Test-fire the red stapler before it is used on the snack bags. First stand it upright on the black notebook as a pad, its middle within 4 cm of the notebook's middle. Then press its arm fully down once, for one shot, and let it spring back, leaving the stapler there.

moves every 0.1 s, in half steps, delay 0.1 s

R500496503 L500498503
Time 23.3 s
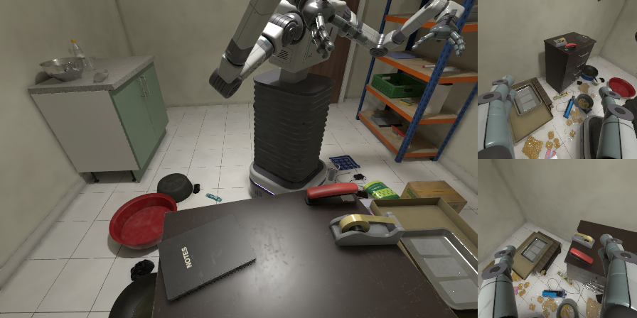C536 R567531410551557435419505441126t500425646i512574647m488574647e483569474 L696556500447543427418497557126t500575645i512426647m488426647e708574626

R498502501500498500500t500503500i500499500m500499500
R498508497500496500500t500509503i500493502m500493502
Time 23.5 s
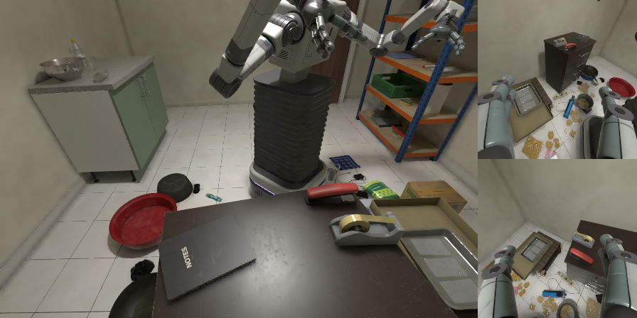C536 R567531410551557436420505441126t500427646i512573647m488573647e483570474 L696556500447544427418497557126t500575645i512426647m488426647e708574626

R493520487500492500500t500502500i500498500m500498500
R489534478498488501500t500503499i500496499m500496499
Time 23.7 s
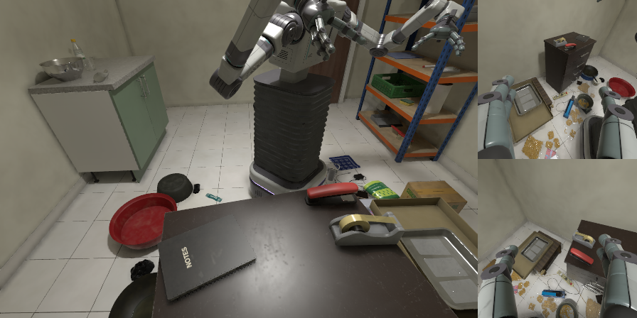C536 R567533409553557437421505439122t500431647i512570648m488570648e483572475 L696556500447544427418497557126t500575645i512426647m488426647e708574626

R484554467498484501500t500507498i500492499m500492499
R481568457498480501500t500505501i500497501m500497501
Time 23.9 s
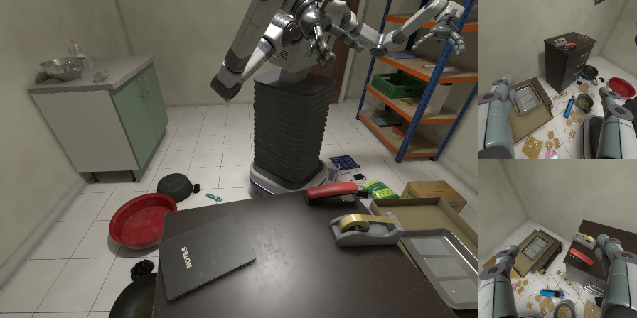C536 R565539405556557440425504434116t500433646i512566647m488566647e484576479 L696556500447544427418497557126t500575645i512426647m488426647e708574626

R479576451500476503500t500513502i500490502m500490502
R478578449500474503500t500501499i500497499m500497499
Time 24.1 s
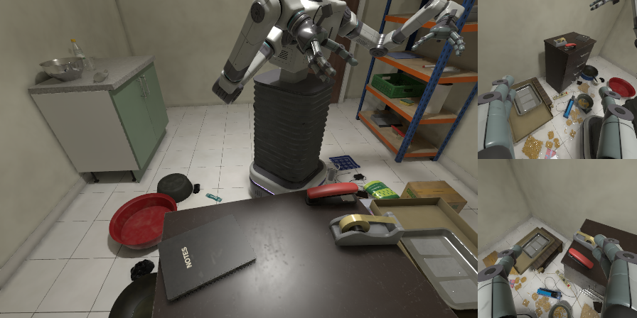C536 R563548400561557445431503428109t500438647i512563648m488563648e484580482 L696556500447544427418497557126t500575645i512426647m488426647e708574626

R478582446498474501500t500504498i500492498m500492498
R478580446498474501500t500505498i500493498m500493498
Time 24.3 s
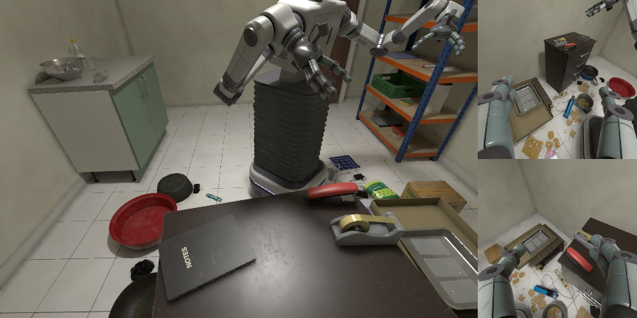C536 R561557394566558451439503421102t500440646i512558647m488558647e485583484 L696556500447544427418497557126t500575645i512426647m488426647e708574626

R478580449500474503500t500508500i500489500m500489500
R478580449500474503500t500508500i500494500m500494500
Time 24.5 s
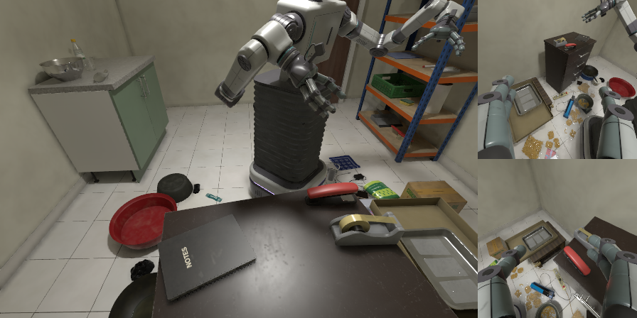C536 R559566388570558458447503415091t500445645i512553646m488553646e486584484 L696556500447544427418497557126t500575645i512426647m488426647e708574626

R478582446497474502500t500507500i500495500m500495500
R480580448497474502500t500507500i500495500m500495500
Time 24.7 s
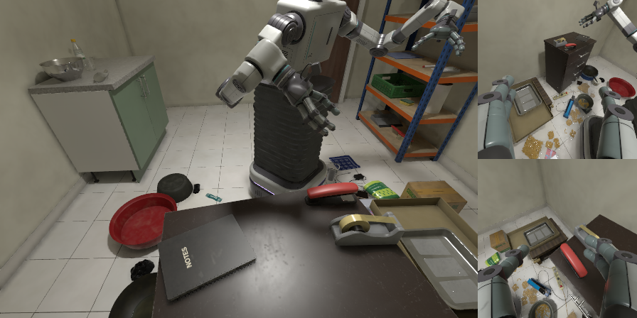C536 R556576382573559465456502410083t500449646i512549647m488549647e488584482 L696556500447544427418497557126t500575645i512426647m488426647e708574626

R480580452500474503500t500507500i500495500m500495500
R483576456500476503500t500498500i500498500m500498500e528492460
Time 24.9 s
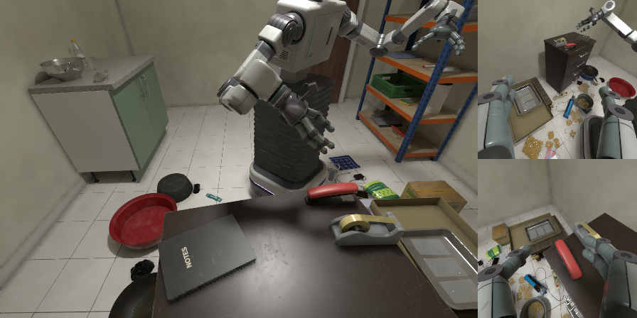C536 R554585376576559473466502406076t500454646i512546647m488546647e489583478 L696556499447544427418497557126t500575645i512426647m488426647e708574626

R485568462497480502500t500506500i500491500m500491500
R488558469497482502500t500499500i500497500m500497500
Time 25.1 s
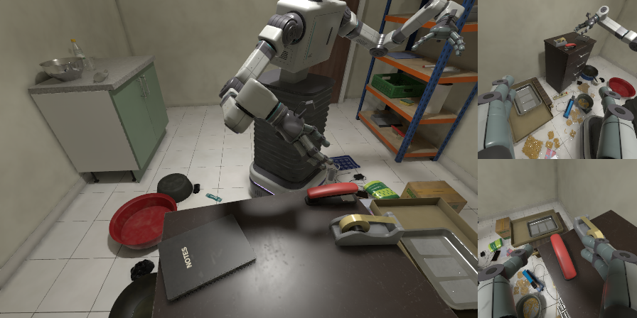C536 R552595371578559481476501403070t500455646i512542647m488542647e493582474 L696556499447544427418497557126t500575645i512426647m488426647e708575626

R490536480498488501500t500503500i500499500m500499500
R496520491498494501500
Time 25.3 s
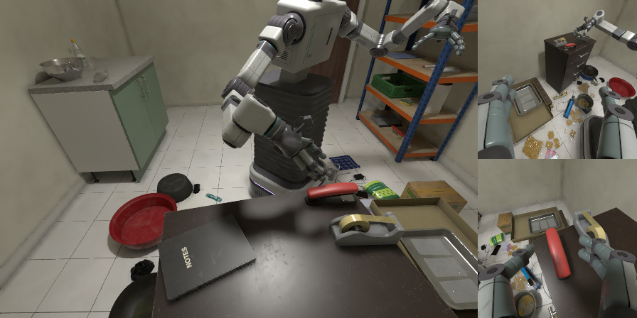C536 R551598369579560483479500402070t500455646i512542647m488542647e495581471 L696556499447544427418497557126t500575645i512426647m488426647e708575626

R498510497t500501500
R498502501501500502500
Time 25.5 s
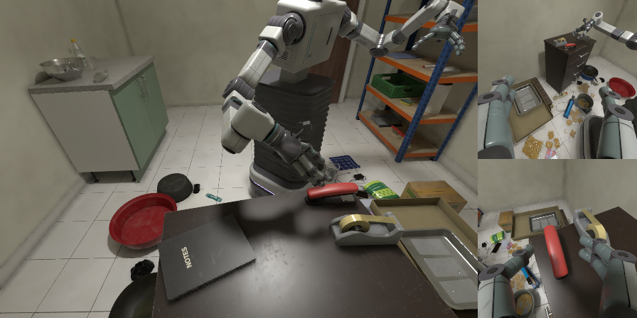C536 R551600368579560484480500402070t500456646i512542647m488542647e495581470 L696556500447544427418497557126t500575645i512426647m488426647e708575626

hold
hold
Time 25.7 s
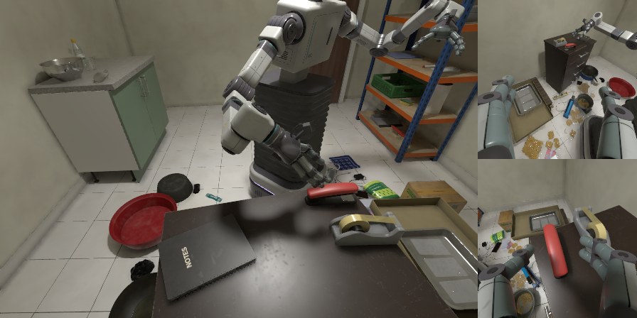C536 R551600368578560484480500402070t500456646i512543647m488543647e495580470 L696556500447544427418497557126t500575645i512426647m488426647e708574626

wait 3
R501492504
hold
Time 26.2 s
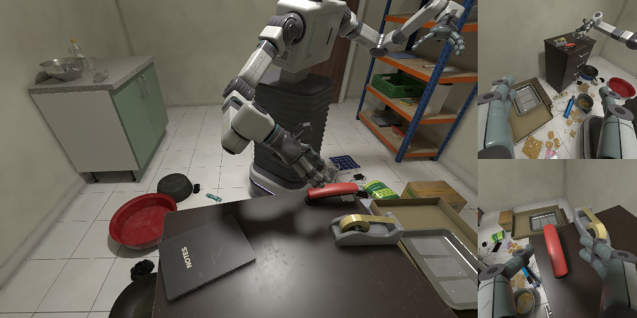C536 R551600368578560484480500402070t500456646i512543647m488543647e495580470 L696556500447544427418497557126t500575645i512426647m488426647e708575626

hold
hold
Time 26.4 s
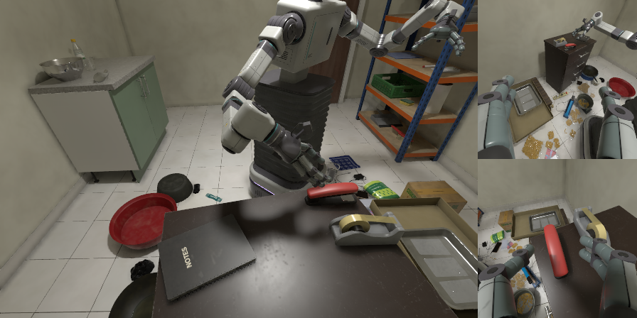C536 R551600368578560484480500402070t500456646i512543647m488543647e495580470 L696556500447544427418497557126t500575645i512426647m488426647e708575626

R504502505i500499500m500499500
R511508505t500505500i500496500m500496500
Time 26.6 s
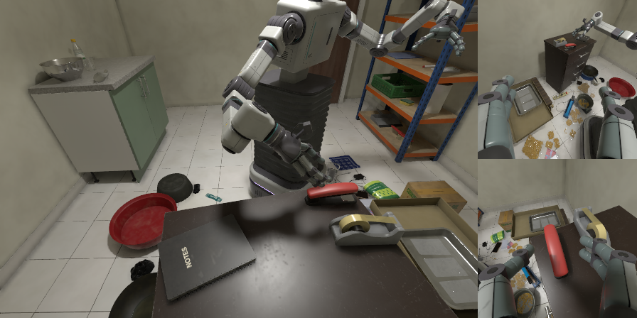C536 R551600368578560484480500402070t500456646i512543647m488543647e495580470 L696556500447544427418497557126t500575645i512426647m488426647e708575626

R518522504498498501500t500502500i500498500m500498500
R525534504t500504500i500496500m500496500
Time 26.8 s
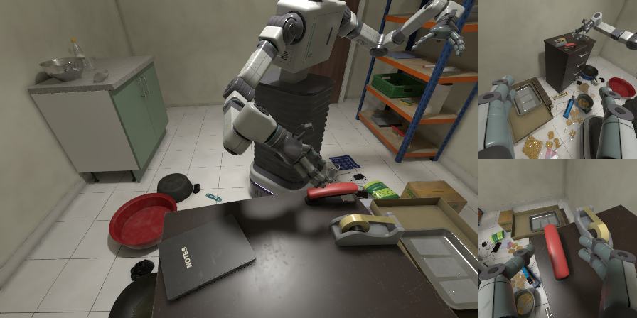C536 R553603369578561484481500402065t500458646i512540647m488540647e496581470 L696556500447544427418497557126t500575645i512426647m488426647e708575626

R531546505t500513498i500490499m500490499
R532548504499500498500t500505500i500496500m500496500
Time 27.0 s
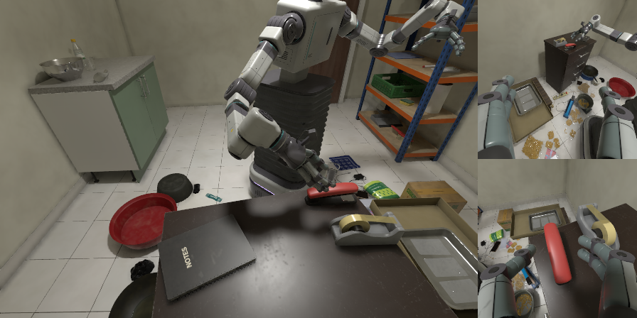C536 R558610369578561485481500402053t500465645i512535646m488535646e498583470 L696556499447544427418497557126t500575645i512426647m488426647e708575626

R528542504t500505500i500496500m500496500
R521532505
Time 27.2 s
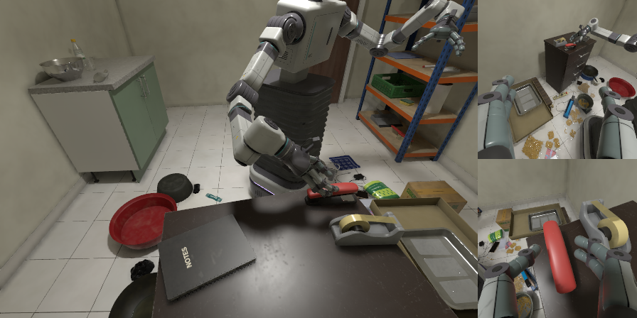C536 R560614369579560485481500402051t500466645i512534646m488534646e500585471 L696556499447544427418497557126t500575645i512426647m488426647e708575626

R512522503t500508500i500492500m500492500
R507514503t500512500i500488500m500488500
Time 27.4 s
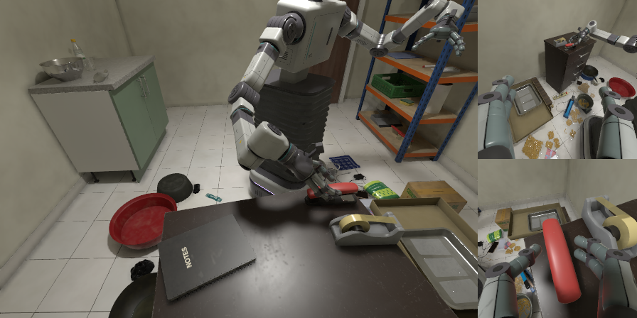C536 R562617369579560485481500402043t500470645i512530646m488530646e501586471 L696556500447544427418497557126t500575645i512426647m488426647e708575626

Rt500512500i500488500m500488500
R501498504t500512500i500488500m500488500
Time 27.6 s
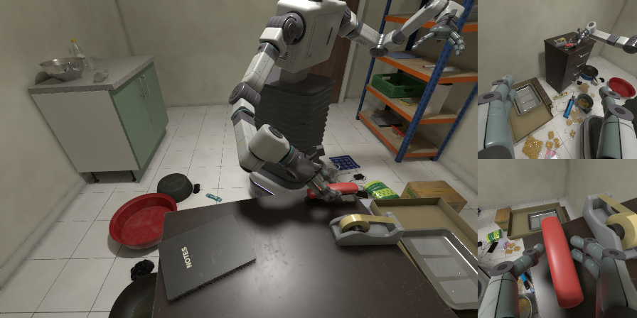C536 R562618369579560485481500402032t500475646i512523647m488526647e501587471 L696556500447544427418497557126t500575645i512426647m488426647e708575626

Rt500505498i500498499m500496499
Rt500516493i500491496m500487495
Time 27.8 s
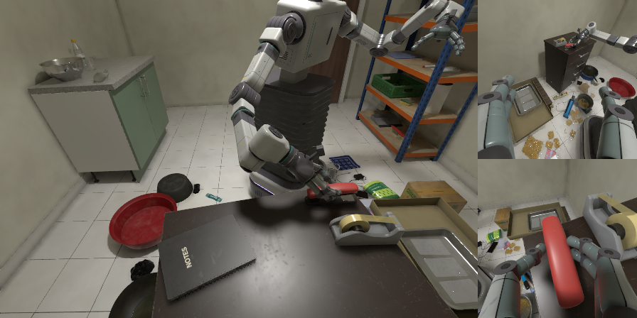C536 R562617369579560485481500402031t500476647i512522647m488526648e501587471 L696556500447544427418497557126t500575645i512426647m488426647e708574626

Rt500526487i500483492m500478491
Rt500521491i500486495m500482494
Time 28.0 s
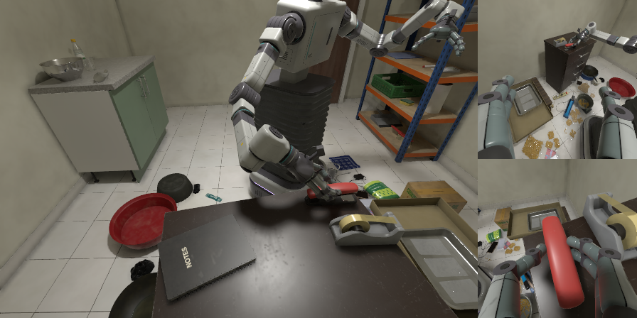C536 R562618369579560485481500402029t500477645i512521645m488525647e501587471 L696556500447544427418497557126t500575645i512426647m488426647e708575626

Rt500523490i500485495m500480493
Rt500526489i500483495m500477492
Rt500528486i500481493m500475490
hold
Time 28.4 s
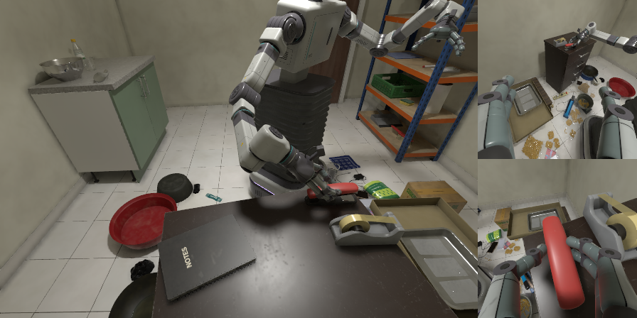C536 R562618369579560485481500402028t500478644i512521645m488525647e501587471 L696556500447544427418497557126t500575645i512426647m488426647e708575626

hold
Rt500522491i500485496m500479493
R498496501t500519493i500488497m500482494
hold
R497496502i500487496
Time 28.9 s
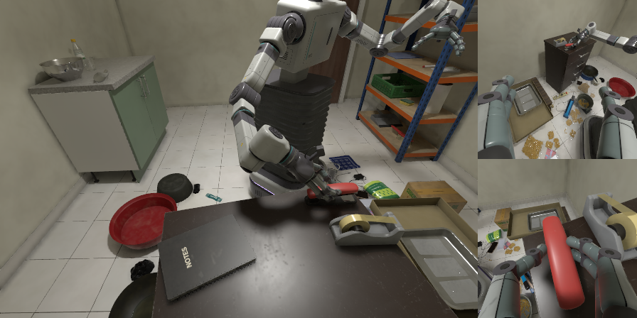C536 R562618369579560485481500402029t500477645i512521646m488525647e501587471 L696556500447544427418497557126t500575645i512426647m488426647e708575626

Rt500520492
hold
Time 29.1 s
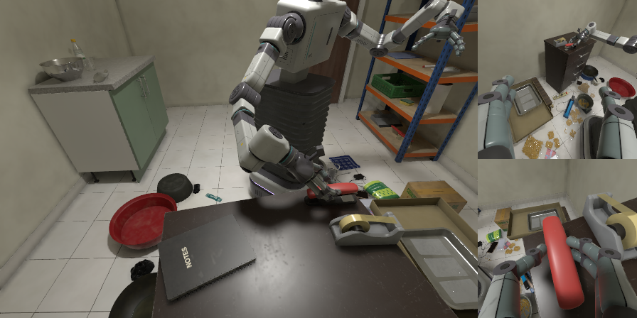C536 R562618369579560485481500402029t500477645i512521645m488525647e501587471 L696556500447544427418497557126t500575645i512426647m488426647e708575626

Rt500521491m500481493
R500492503t500526488i500483494m500477491
R498486501t500520492i500487496m500481494
R493470500i500488497m500482494
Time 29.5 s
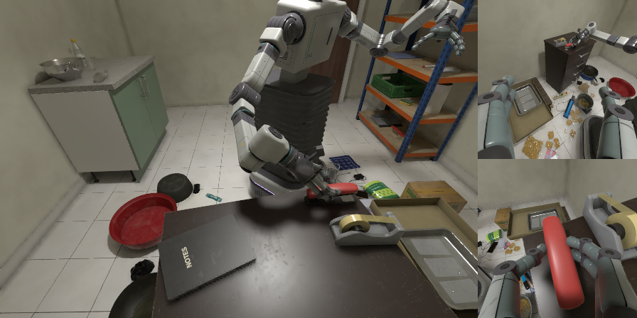C536 R562617369579560485481500402028t500478645i512521645m488525647e501586471 L696556499447544427418497557126t500575645i512426647m488426647e708575626

R488454497t500521491i500487496m500480493e499486488
R474446492t500524490i500484495m500478492e497480485
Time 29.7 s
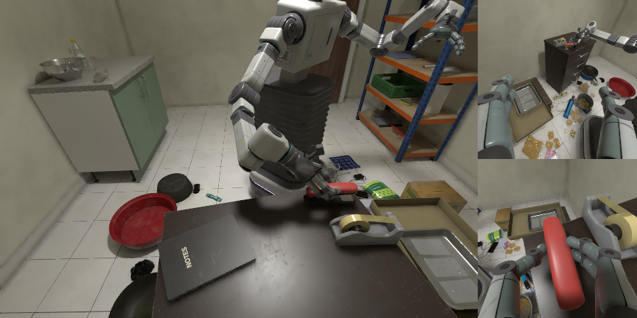C536 R560614368578560485481500402029t500478645i512521646m488525647e500585470 L696556499447544427418497557126t500575645i512426647m488426647e708574626

R453444482500502500500t500527488i500482494m500476491e492472481
R436452477500510500500t500528487i500481493m500475490e486474488 L500498503
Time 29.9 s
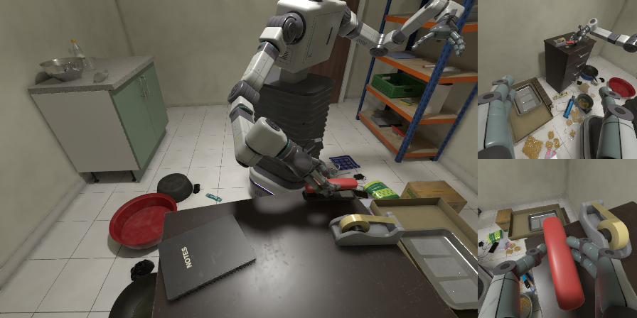C536 R555607366578560484480500402028t500478645i512521645m488525647e499582469 L696556500447544427418497557126t500575645i512426647m488426647e708575626

R432472475500522500500
R434484477500532500500
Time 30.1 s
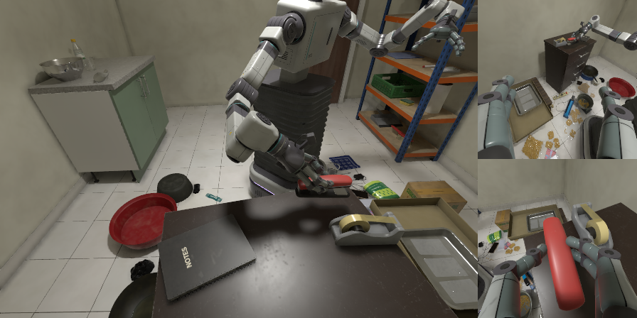C536 R550605364578560481476500403028t500478645i512521645m488525646e497581469 L696556499447544427418497557126t500575645i512426647m488426647e708574626

R439492480500536500500
R444494481498536501500
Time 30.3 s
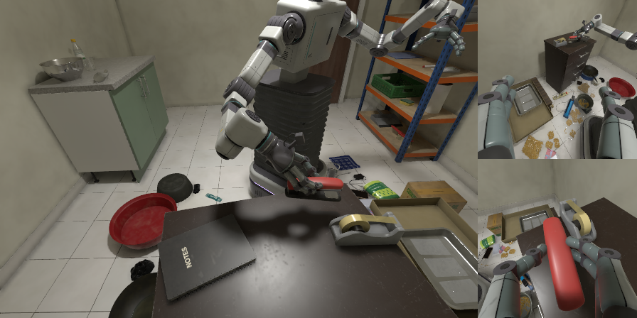C536 R542604361574560471463500407028t500478645i512521645m488525646e494581472 L696556499447544427418497557126t500575645i512426647m488426647e708574626

R447494482498536501500
R446494480500536500500
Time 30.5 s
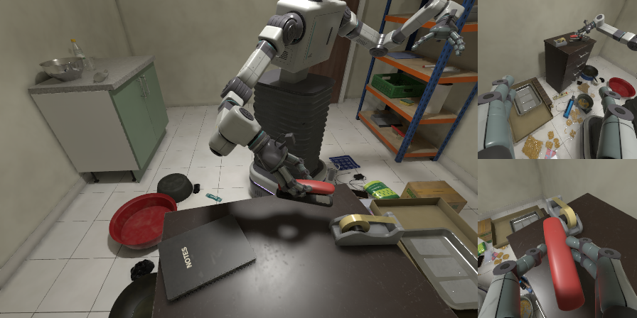C536 R535604357568560458448499415028t500478645i512521645m488525646e492582475 L696556499447544427418497557126t500575645i512426647m488426647e708574626

R444496481500536500500
R444496481500536500500
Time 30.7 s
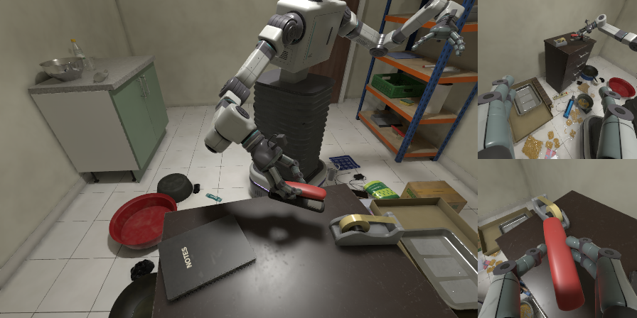C536 R530604355564560452440500420028t500478645i512521645m488525646e490582477 L696556499447544427418497557126t500575645i512426647m488426647e708574626

R446494480500536500500e493506515
R446494480500536500500
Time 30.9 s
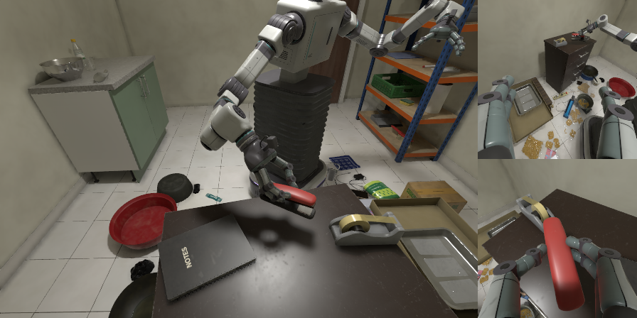C536 R524604353557560444429500429028t500478645i512521645m488525646e489583479 L696556499447544427418497557126t500575645i512426647m488426647e708574626

R446496480498536501500
R447494482498536501500
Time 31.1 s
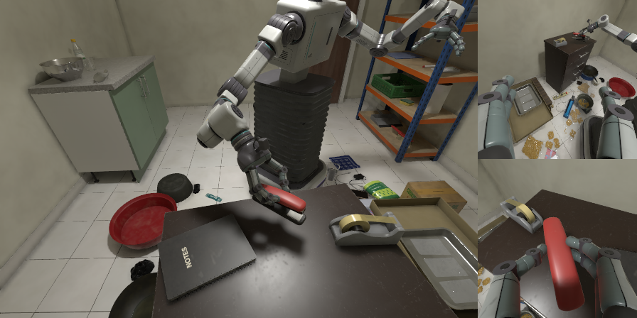C536 R518604350548560436420500440028t500478645i512521645m488525646e488583481 L696556499447544427418497557126t500575645i512426647m488426647e708575626

R446494480500536500500
R446494480500536500500
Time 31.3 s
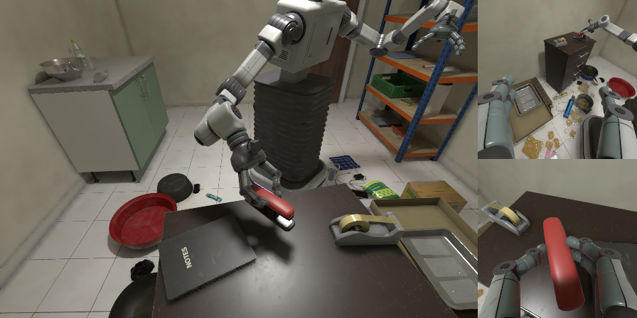C536 R511604347539560430413500451028t500478645i512521645m488525646e486582481 L696556499447544427418497557126t500575645i512426647m488426647e708574626

R446494480501536502500
R448492479498538501500
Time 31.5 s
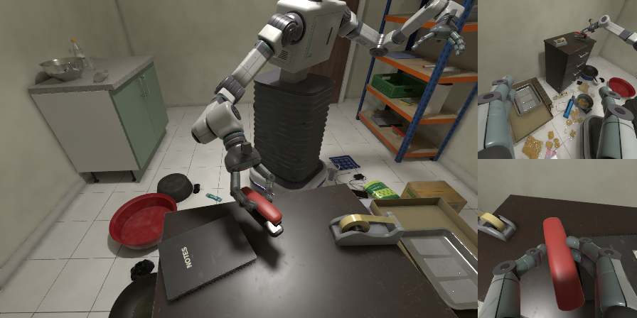C536 R504604344527560425406500466028t500478645i512521645m488525646e485581481 L696556499447544427418497557126t500575645i512426647m488426647e708574626

R448492479498538501500e500490490
R449496480500536500500e502488486
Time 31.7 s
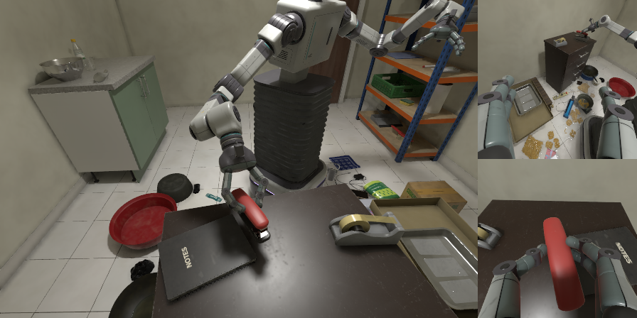C536 R498604341515560422402500480028t500478645i512521645m488525646e485580481 L696556499447544427418497557126t500575645i512426647m488426647e708574626

R448494479500536500500e500480480
R442496478501534502500e502480476
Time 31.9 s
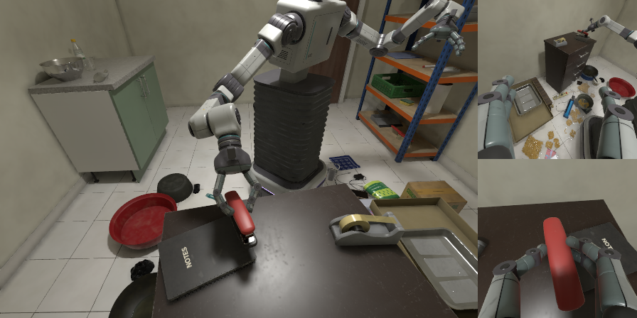C536 R493604339508560420400500490028t500478645i512521645m488525646e485578479 L696556499447544427418497557126t500575645i512426647m488426647e708574626

R438498476500532500500
R441502476500524500500
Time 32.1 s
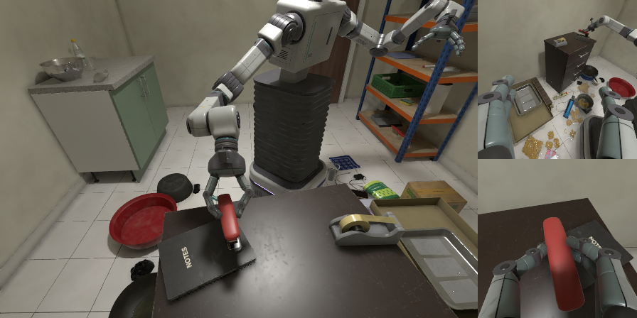C536 R486604336497560420400500503028t500478645i512521645m488525646e485576476 L696556499447544427418497557126t500575645i512426647m488426647e708575626

R446504480500514500500
R461504487i500482494m500475490
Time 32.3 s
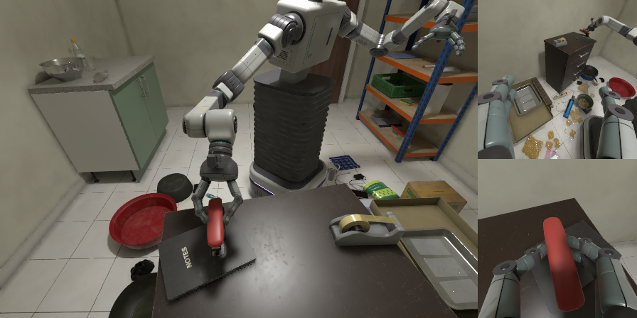C536 R479605333491560421401500511028t500478645i512521645m488525646e486574473 L696556499447544427418497557126t500575645i512426647m488426647e708575626

R475504493500502503500
R487500499
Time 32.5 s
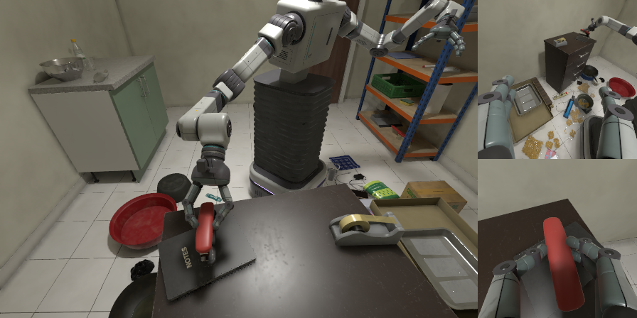C536 R475607331490560421401500512028t500478645i512521645m488525646e487573472 L696556499447544427418497557126t500575645i512426647m488426647e708575626

hold
R500494503
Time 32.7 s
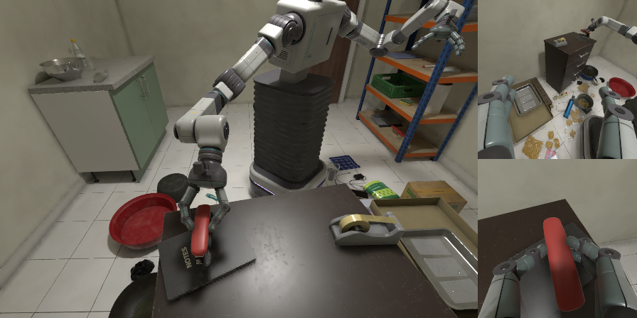C536 R474607331489560421401499513028t500478645i512521645m488525646e487573472 L696556499447544427418497557126t500575645i512426647m488426647e708575626

hold
hold
hold
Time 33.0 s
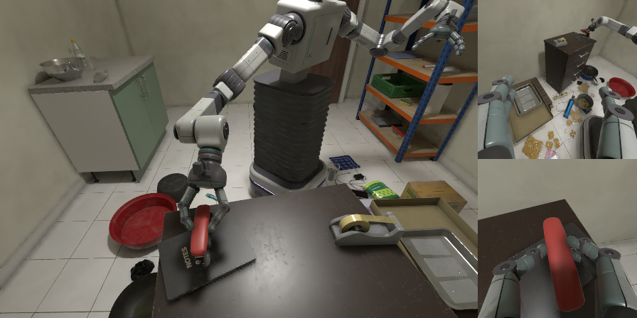C536 R474607331489560421401499513028t500478645i512521645m488525646e487572472 L696556499447544427418497557126t500575645i512426647m488426647e708575626

hold
R502494503
R504494505
hold
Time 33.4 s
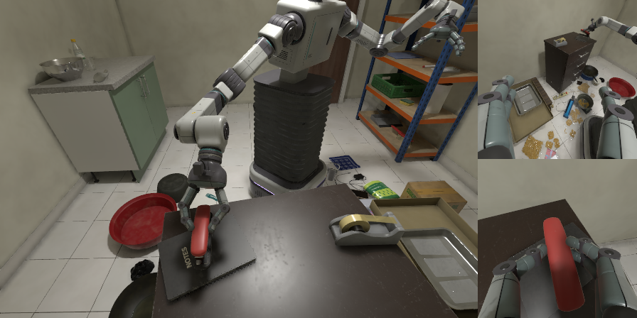C536 R475607331489560421401499513028t500478645i512521645m488525646e487572472 L696556499447544427418497557126t500575645i512426647m488426647e708575626

hold
hold
R500500503
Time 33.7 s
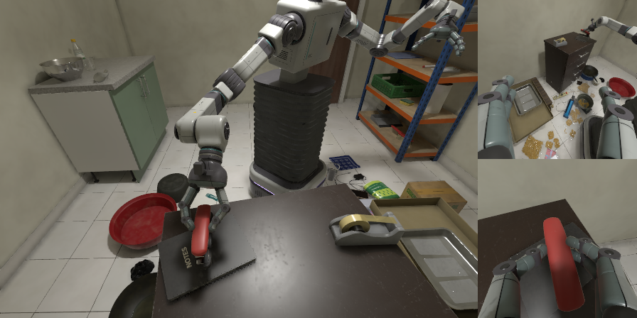C536 R475607331489560421401499513028t500478645i512521645m488525646e487573472 L696556499447544427418497557126t500575645i512426647m488426647e708575626

R500508503
R501516504
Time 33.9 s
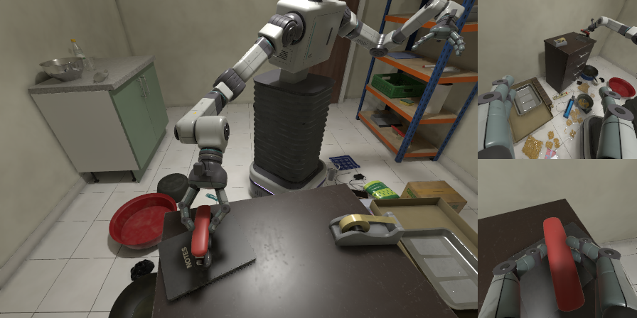C536 R475609331489560421401499513028t500478645i512521645m488525646e487573472 L696556499447544427418497557126t500575645i512426647m488426647e708575626

R501520504
R501520504
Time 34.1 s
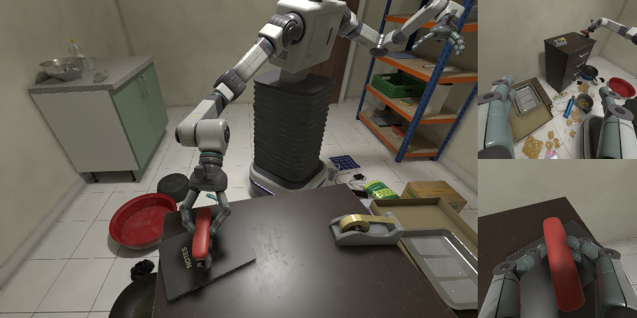C536 R475612331489560421401499513028t500478645i512521645m488525646e488574472 L696556499447544427418497557126t500575645i512426647m488426647e708575626

R500512503
R500508503
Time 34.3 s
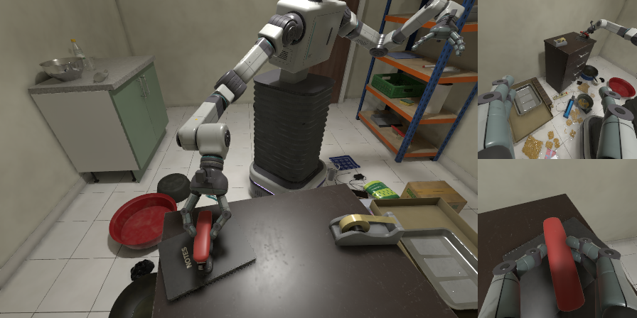C536 R475614331489560421401499513028t500478645i512521645m488525646e488574472 L696556499447544427418497557126t500575645i512426647m488426647e708575626

R501506504
R501502504
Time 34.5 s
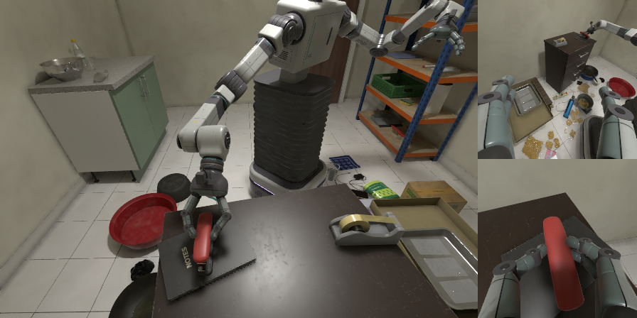C536 R475614331489560421401499513028t500478645i512521645m488525646e488575472 L696556500447544427418497557126t500575645i512426647m488426647e708575626

hold
hold
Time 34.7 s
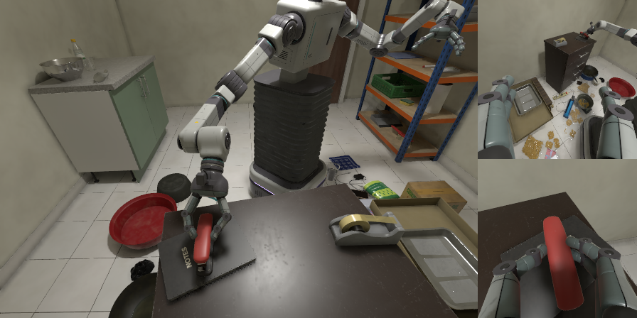C536 R475615331489560421401499513028t500478645i512521645m488525646e488575472 L696556499447544427418497557126t500575645i512426647m488426647e708575626

Rt500515495i500491498m500487496
Rt500499500i500499500m500499500
R500494503i500501500m500501500
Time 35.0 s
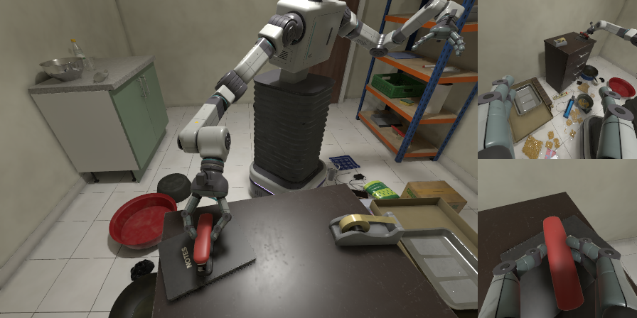C536 R475615331489560421401499513029t500477645i512521645m488525646e488575472 L696556499447544427418497557126t500575645i512426647m488426647e708575626

Rt500499500i500502500m500501500
Rt500499500i500502500m500502500
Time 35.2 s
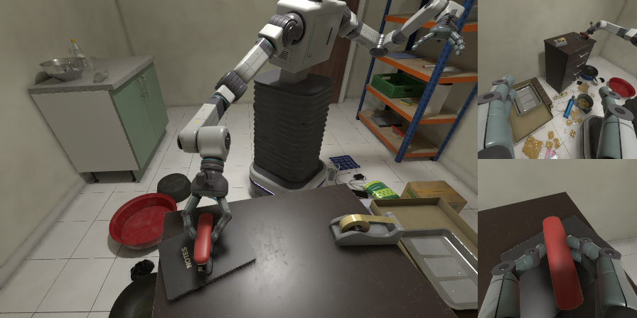C536 R475614331489560421401499513032t500475645i512521645m488526647e488574472 L696556500447544427418497557126t500575645i512426647m488426647e708575626

Rt500498499i500503500m500502499
Rt500491500i500511501m500508500
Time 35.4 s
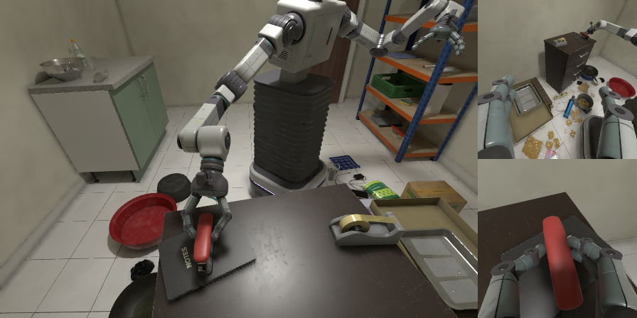C536 R475614331489560421401499513034t500474645i512523645m488527647e488574472 L696556499447544427418497557126t500575645i512426647m488426647e708575626

Rt500489500i500514501m500508500
R500496503499500498500t500492501i500510501m500505501
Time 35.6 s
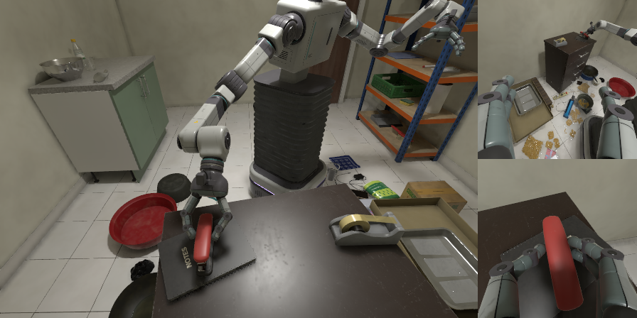C536 R475615331489560421401499513044t500469645i512529646m488531646e488574472 L696556499447544427418497557126t500575645i512426647m488426647e708575626

Ri500504500m500502500
hold
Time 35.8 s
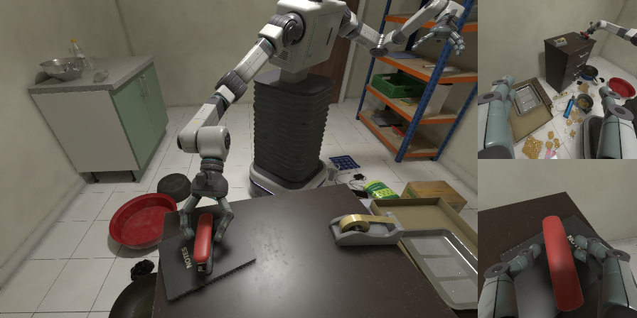C536 R475615331490560421401500513054t500464645i512535646m488535647e488575472 L696556499447544427418497557126t500575645i512426647m488426647e708575626

R501492502500500500500
R501486502
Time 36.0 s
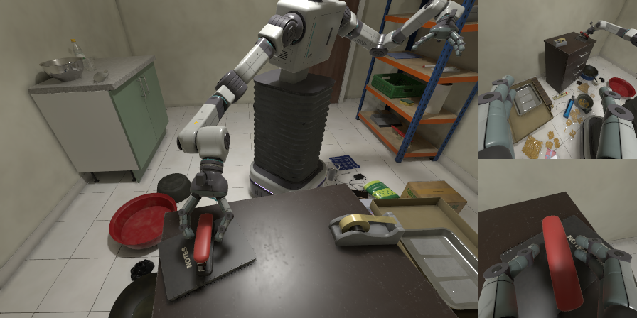C536 R475615331490560421401500513054t500464646i512535646m488535647e488575471 L696556499447544427418497557126t500575645i512426647m488426647e708575626

R501478502t500503500i500498500m500497500
R500468500t500505500i500495500m500495500e503494493
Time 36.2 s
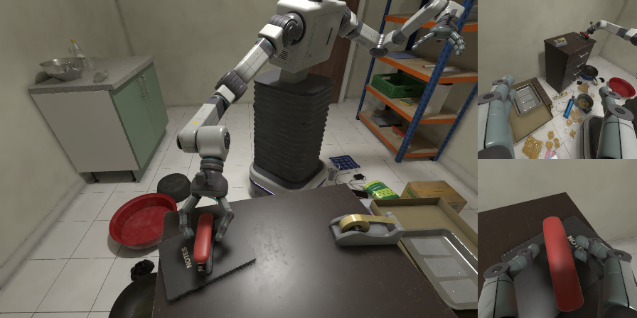C536 R475613331490560421401500513054t500464646i512535646m488535647e488574471 L696556499447544427418497557126t500575645i512426647m488426647e708575626

R500462497t500505500m500495500
R500458490497500500500t500506500i500495500m500495500
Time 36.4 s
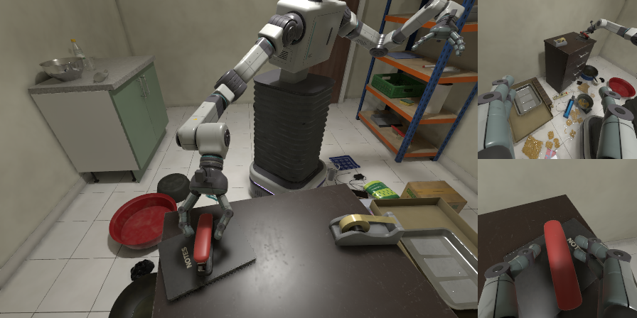C536 R475610330490560421401500513048t500467646i512532646m488532647e488573471 L696556499447544427418497557126t500575645i512426647m488426647e708574626

R501462484496500501500t500506500i500495500m500495500
R504466478493500500500t500506500i500495500m500495500
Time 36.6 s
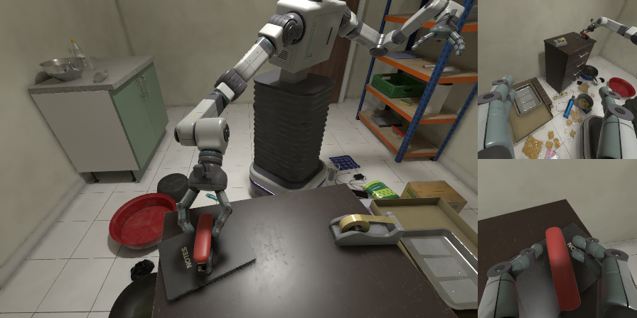C536 R475606329490559420401500513042t500470646i512530646m488529647e488571469 L696556500447544427418497557126t500575645i512426647m488426647e708574626

R503472473491500501500t500506500i500495500m500495500
R504484468491500501500t500506500i500496500m500495500
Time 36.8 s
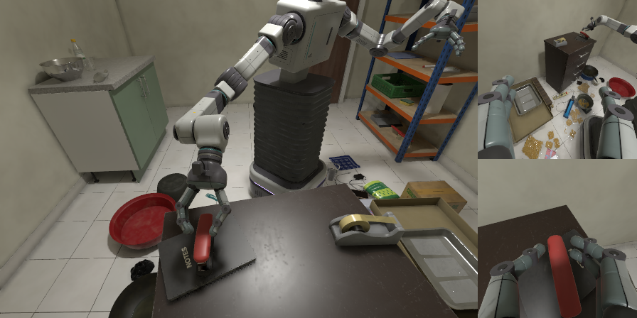C536 R475603326490557419401500513035t500474646i512527646m488526647e490570467 L696556499447544427418497557126t500575645i512426647m488426647e708574626

R505494469491500501500t500506500i500496500m500495500
R504504478493500500500t500506500i500496500m500495500
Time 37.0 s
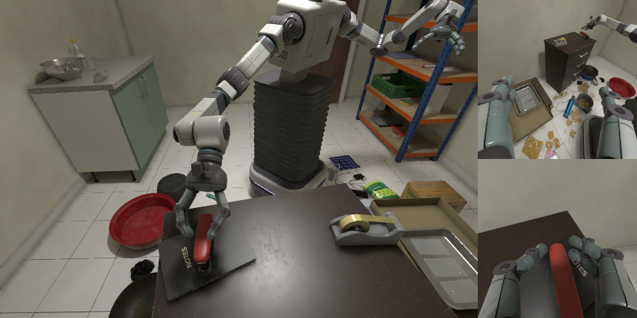C536 R476602322489554417401500512029t500478646i512524646m488523647e493569464 L696556499447544427418497557126t500575645i512426647m488426647e708574626

R503508488494500499500t500506500i500496500m500495500
R502504496t500506500i500496500m500495500
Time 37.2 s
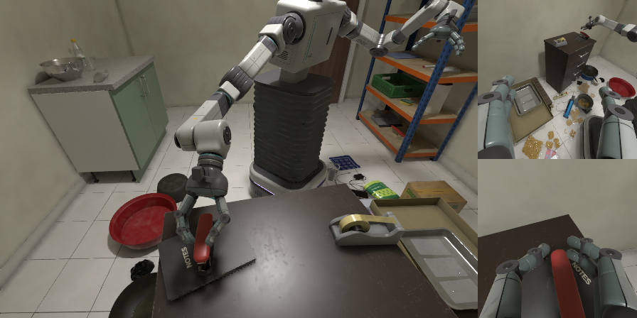C536 R476604319490552415401500512021t500482646i512521646m488519647e495569462 L696556499447544427418497557126t500575645i512426647m488426647e708574626

R500498503498500501500t500506500i500496500m500495500
Rt500506500i500496500m500495500
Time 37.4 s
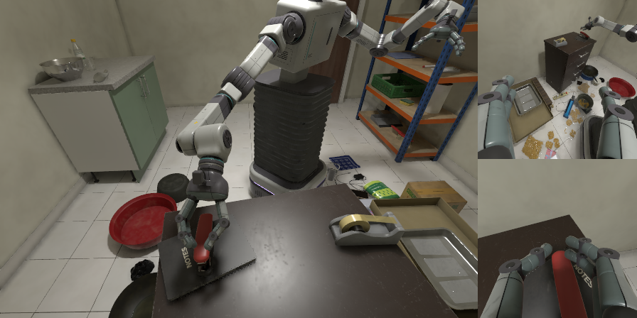C536 R476604318489552415401500512015t500486646i512519646m488516647e496569462 L696556499447544427418497557126t500575645i512426647m488426647e708574626

Rt500506500i500496500m500495500
Rt500506500i500496500m500495500
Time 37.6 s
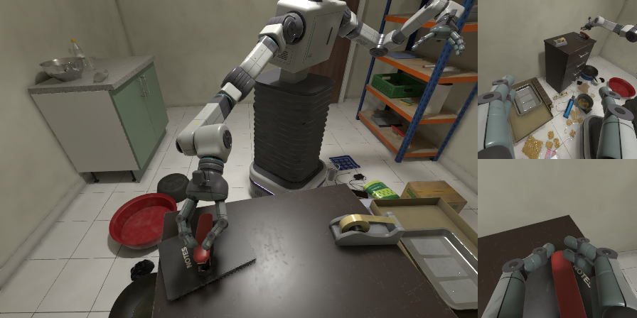C536 R476604319489552415401500512010t500489646i512517646m488514647e496569462 L696556500447544427418497557126t500575645i512426647m488426647e708574626

Rt500505500i500496500m500495500
Ri500496500m500495500
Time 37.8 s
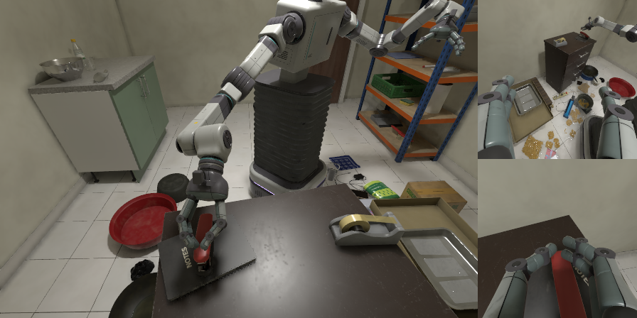C536 R476604319489552415401500512004t500492646i512515646m488511647e496569462 L696556499447544427418497557126t500575645i512426647m488426647e708574626

R500500503i500496500m500495500
R500506503i500496500m500495500
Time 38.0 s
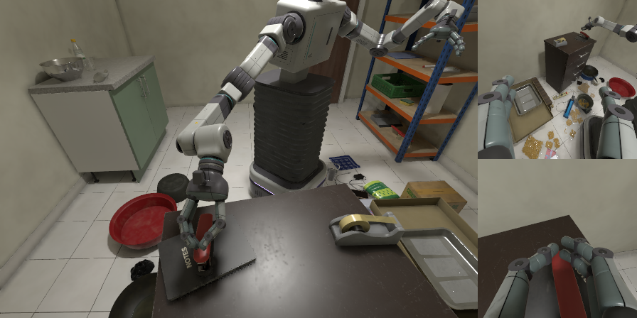C536 R476604318489552415401500512000t500494646i512512646m488508647e496569462 L696556499447544427418497557126t500575645i512426647m488426647e708574626

R501514504i500495500
R499522506i500495500
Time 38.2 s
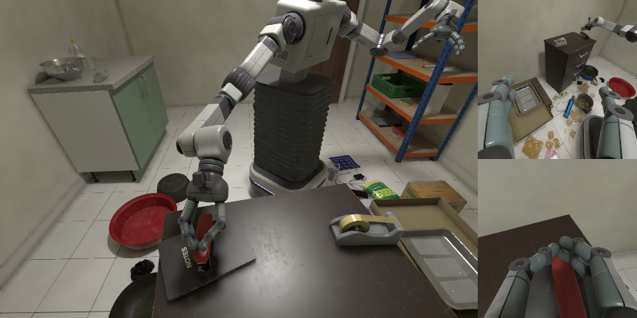C536 R476606318489552415401500512000t500494646i512510646m488506647e496569461 L696556499447544427418497557126t500575645i512426647m488426647e708574626

R499526506i500495500
R501526504t500503499i500499500m500497499
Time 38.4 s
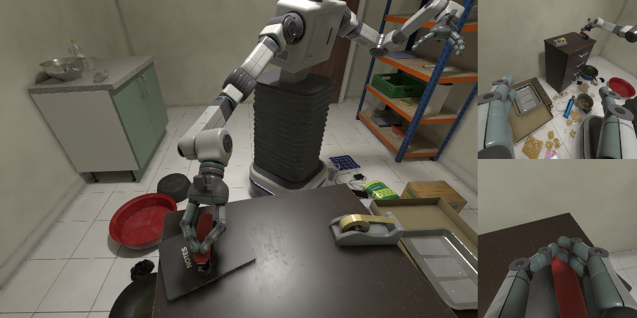C536 R476608319489552415401500512000t500494646i512507647m488505647e497570461 L696556499447544427418497557126t500575645i512426647m488426647e708574626

R501522504t500509495i500495497m500492496
R501514504500502500500t500514492i500491495m500488494
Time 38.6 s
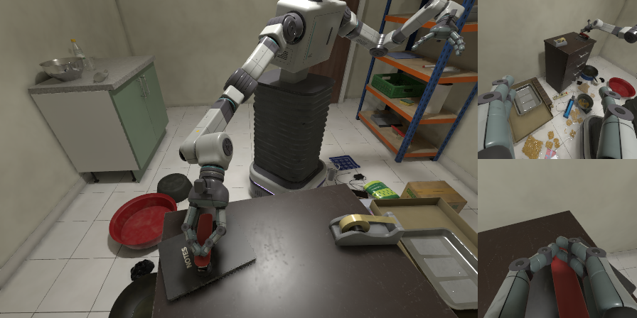C536 R476611318489551415401500512000t500495646i512506647m488505647e499571461 L696556500447544427418497557126t500575645i512426647m488426647e708574626

R501508504t500519489i500487493m500484492
R502508506t500516491i500489495m500485493
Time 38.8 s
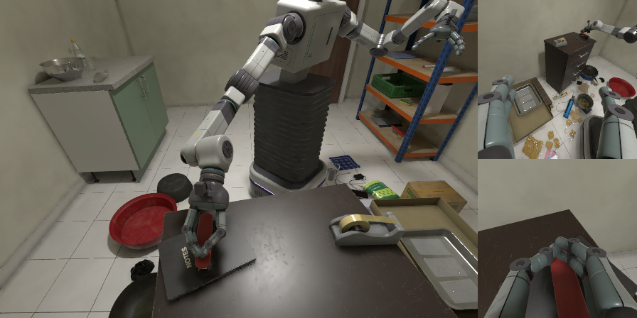C536 R476611318489551415401500513000t500498644i512505645m488504646e499571461 L696556500447544427418497557126t500575645i512426647m488426647e708574626

Rt500509496i500494498m500490496
Rt500501499i500499500m500496498
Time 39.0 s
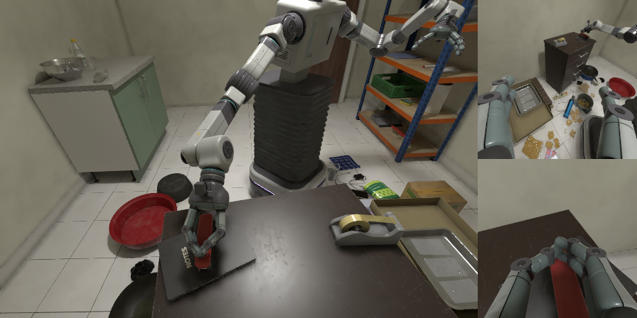C536 R476611318488551414401500513000t500499644i512505645m488504646e499571461 L696556500447544427418497557126t500575645i512426647m488426647e708574626

Rt500498501i500502501m500499500
Rt500498500
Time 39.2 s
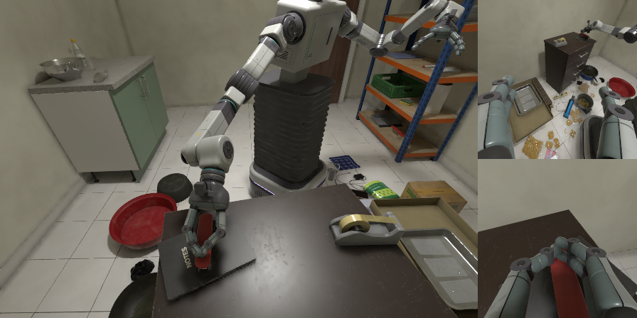C536 R476611318488551414401500513000t500497644i512505646m488504646e499571461 L696556500447544427418497557126t500575645i512426647m488426647e708574626

Rt500500499i500501500
R501502504m500498499
R501494504
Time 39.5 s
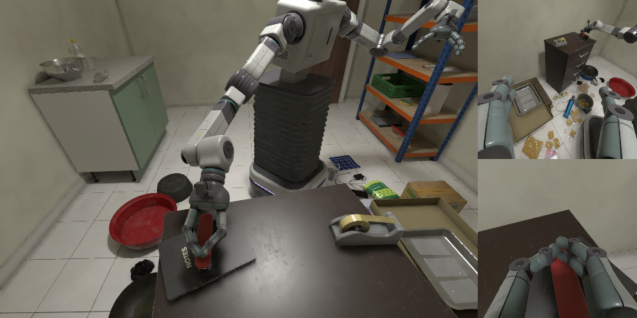C536 R476611318488551415401500513000t500496644i512506646m488505647e499571461 L696556500447543427418497557126t500575645i512426647m488426647e708575626

R502482506
R500466507
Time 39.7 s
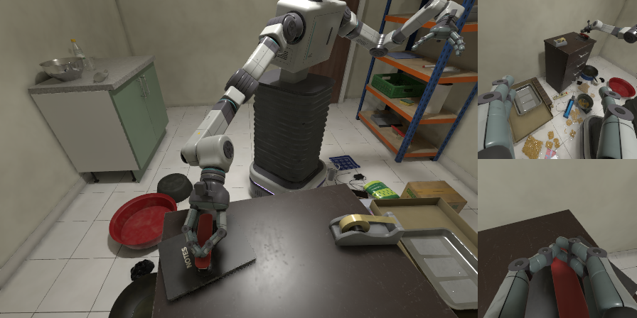C536 R476610318488551415401500513000t500496644i512506646m488505646e498570461 L696556499447544427418497557126t500575645i512426647m488426647e708575626

R500454510t500492502i500508501m500507501e487496507
R501444512t500476503i500520502m500523502
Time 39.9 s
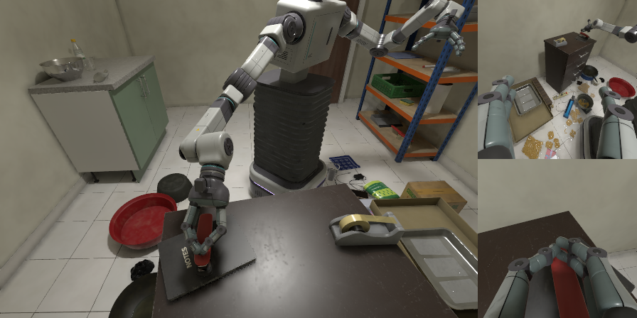C536 R476607319488551415401500513000t500496644i512506646m488504646e496570462 L696556499447544427418497557126t500575645i512426647m488426647e708574626

R502432520t500469501i500525501m500529501
R505428531t500473500i500524500m500525500
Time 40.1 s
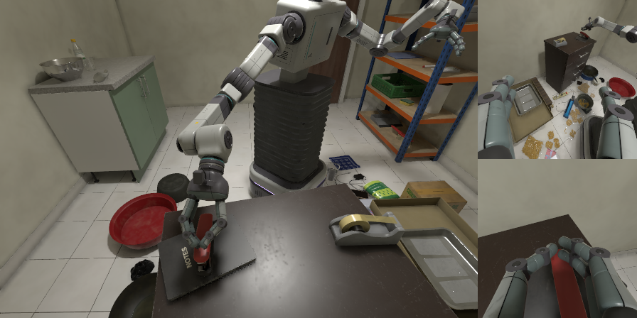C536 R476601320489551415401500513019t500481647i512518647m488517648e492569465 L696556499447544427418497557126t500575645i512426647m488426647e708574626

R506432543t500485499m500516499
R509438553m500508499e466512542
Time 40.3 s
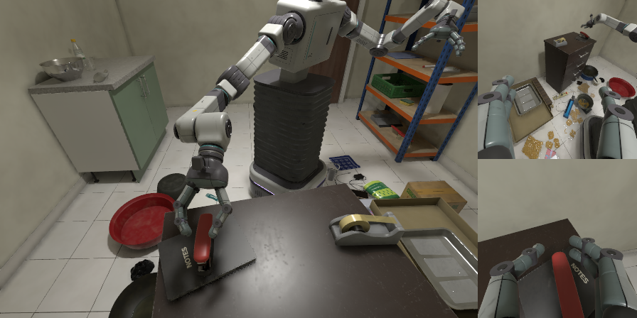C536 R477594324488551415401500513051t500464646i512533647m488533648e487568469 L696556499447544427418497557126t500575645i512426647m488426647e708574626

R508448559
R507454557
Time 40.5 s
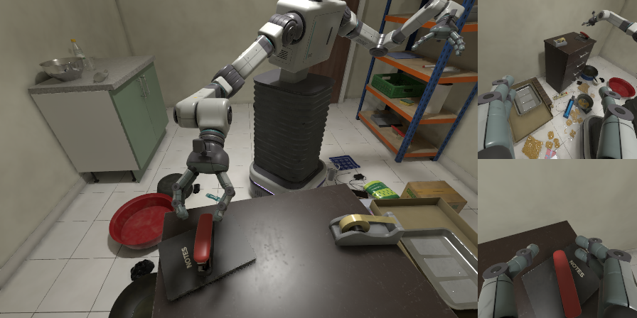C536 R478588329488551415401500513059t500461646i512537647m488537647e484571474 L696556500447543427418497557126t500575645i512426647m488426647e708574627

R506464553
R504474544
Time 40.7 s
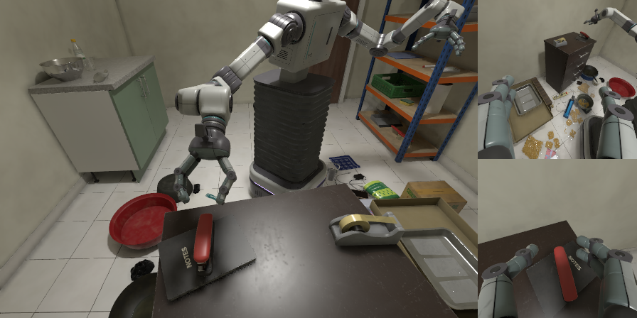C536 R478583337488551415401500513060t500461646i512538647m488538647e482573479 L696556500447544427418497557126t500575645i512426647m488426647e708574626

R502482530
R503488518
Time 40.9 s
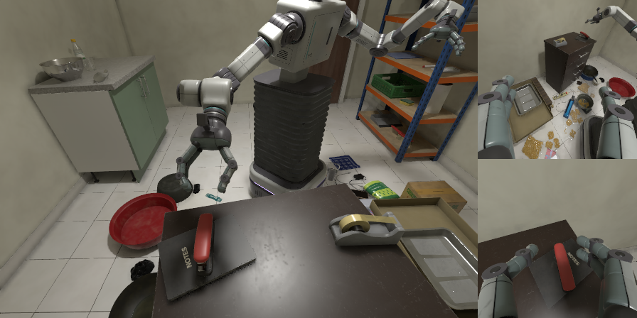C536 R479581340488551415401500513060t500461646i512538647m488538647e481574481 L696556499447544427418497557126t500575645i512426647m488426647e708574626

R501494509
R501494504
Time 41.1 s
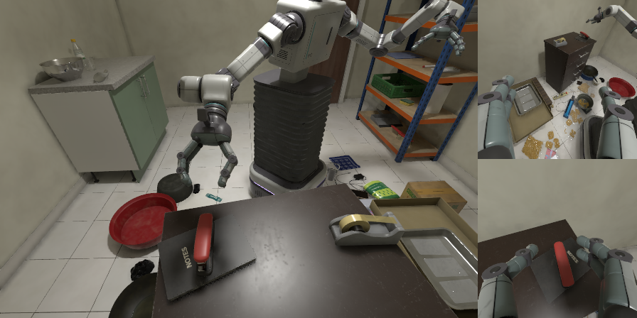C536 R479581341489551415401500513060t500461646i512538647m488538647e480575482 L696556499447544427418497557126t500575645i512426647m488426647e708574626

hold
hold
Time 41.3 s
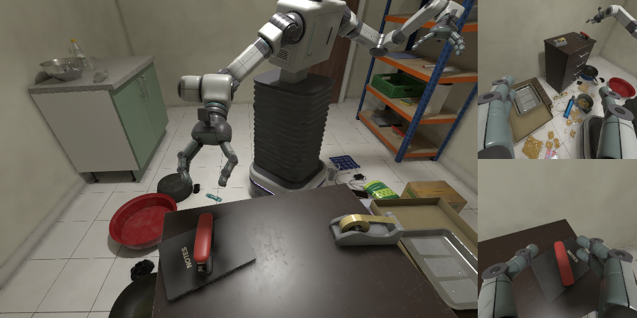C536 R479580341489552415401500513060t500461646i512538647m488538647e480575482 L696556499447544427418497557126t500575645i512426647m488426647e708574626

R500496503
hold
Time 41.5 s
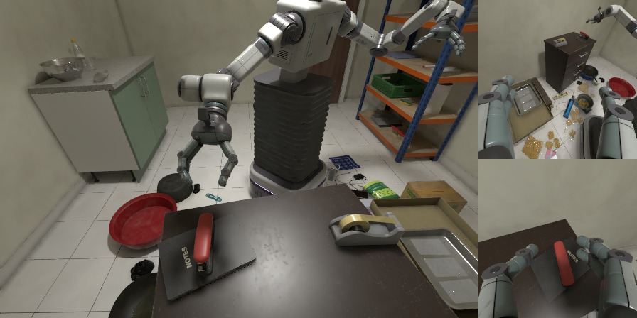C536 R479580341489552415401500513060t500461646i512538647m488538647e480575482 L696556499447544427418497557126t500575645i512426647m488426647e708574626

hold
hold
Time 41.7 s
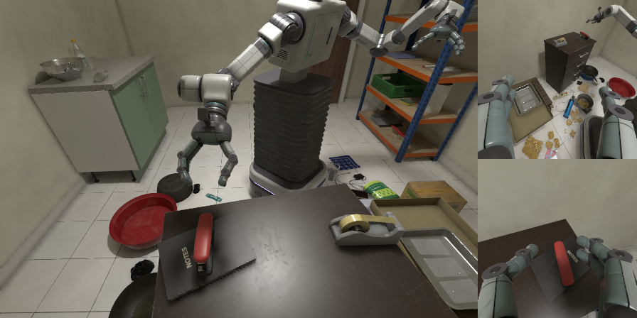C536 R479580341489552415401500513060t500461646i512538647m488538647e480575482 L696556499447544427418497557126t500575645i512426647m488426647e708574626

hold
hold
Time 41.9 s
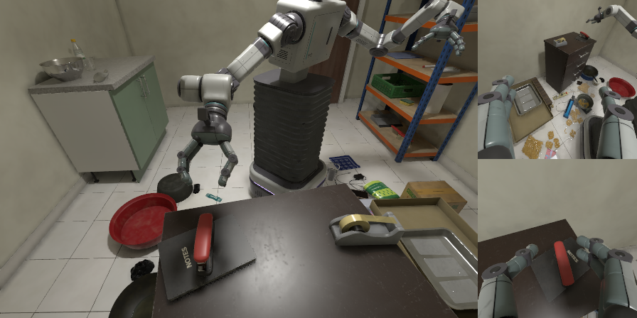C536 R479580341489552415401500513060t500461646i512538647m488538647e480575482 L696556499447544427418497557126t500575645i512426647m488426647e708574626

done
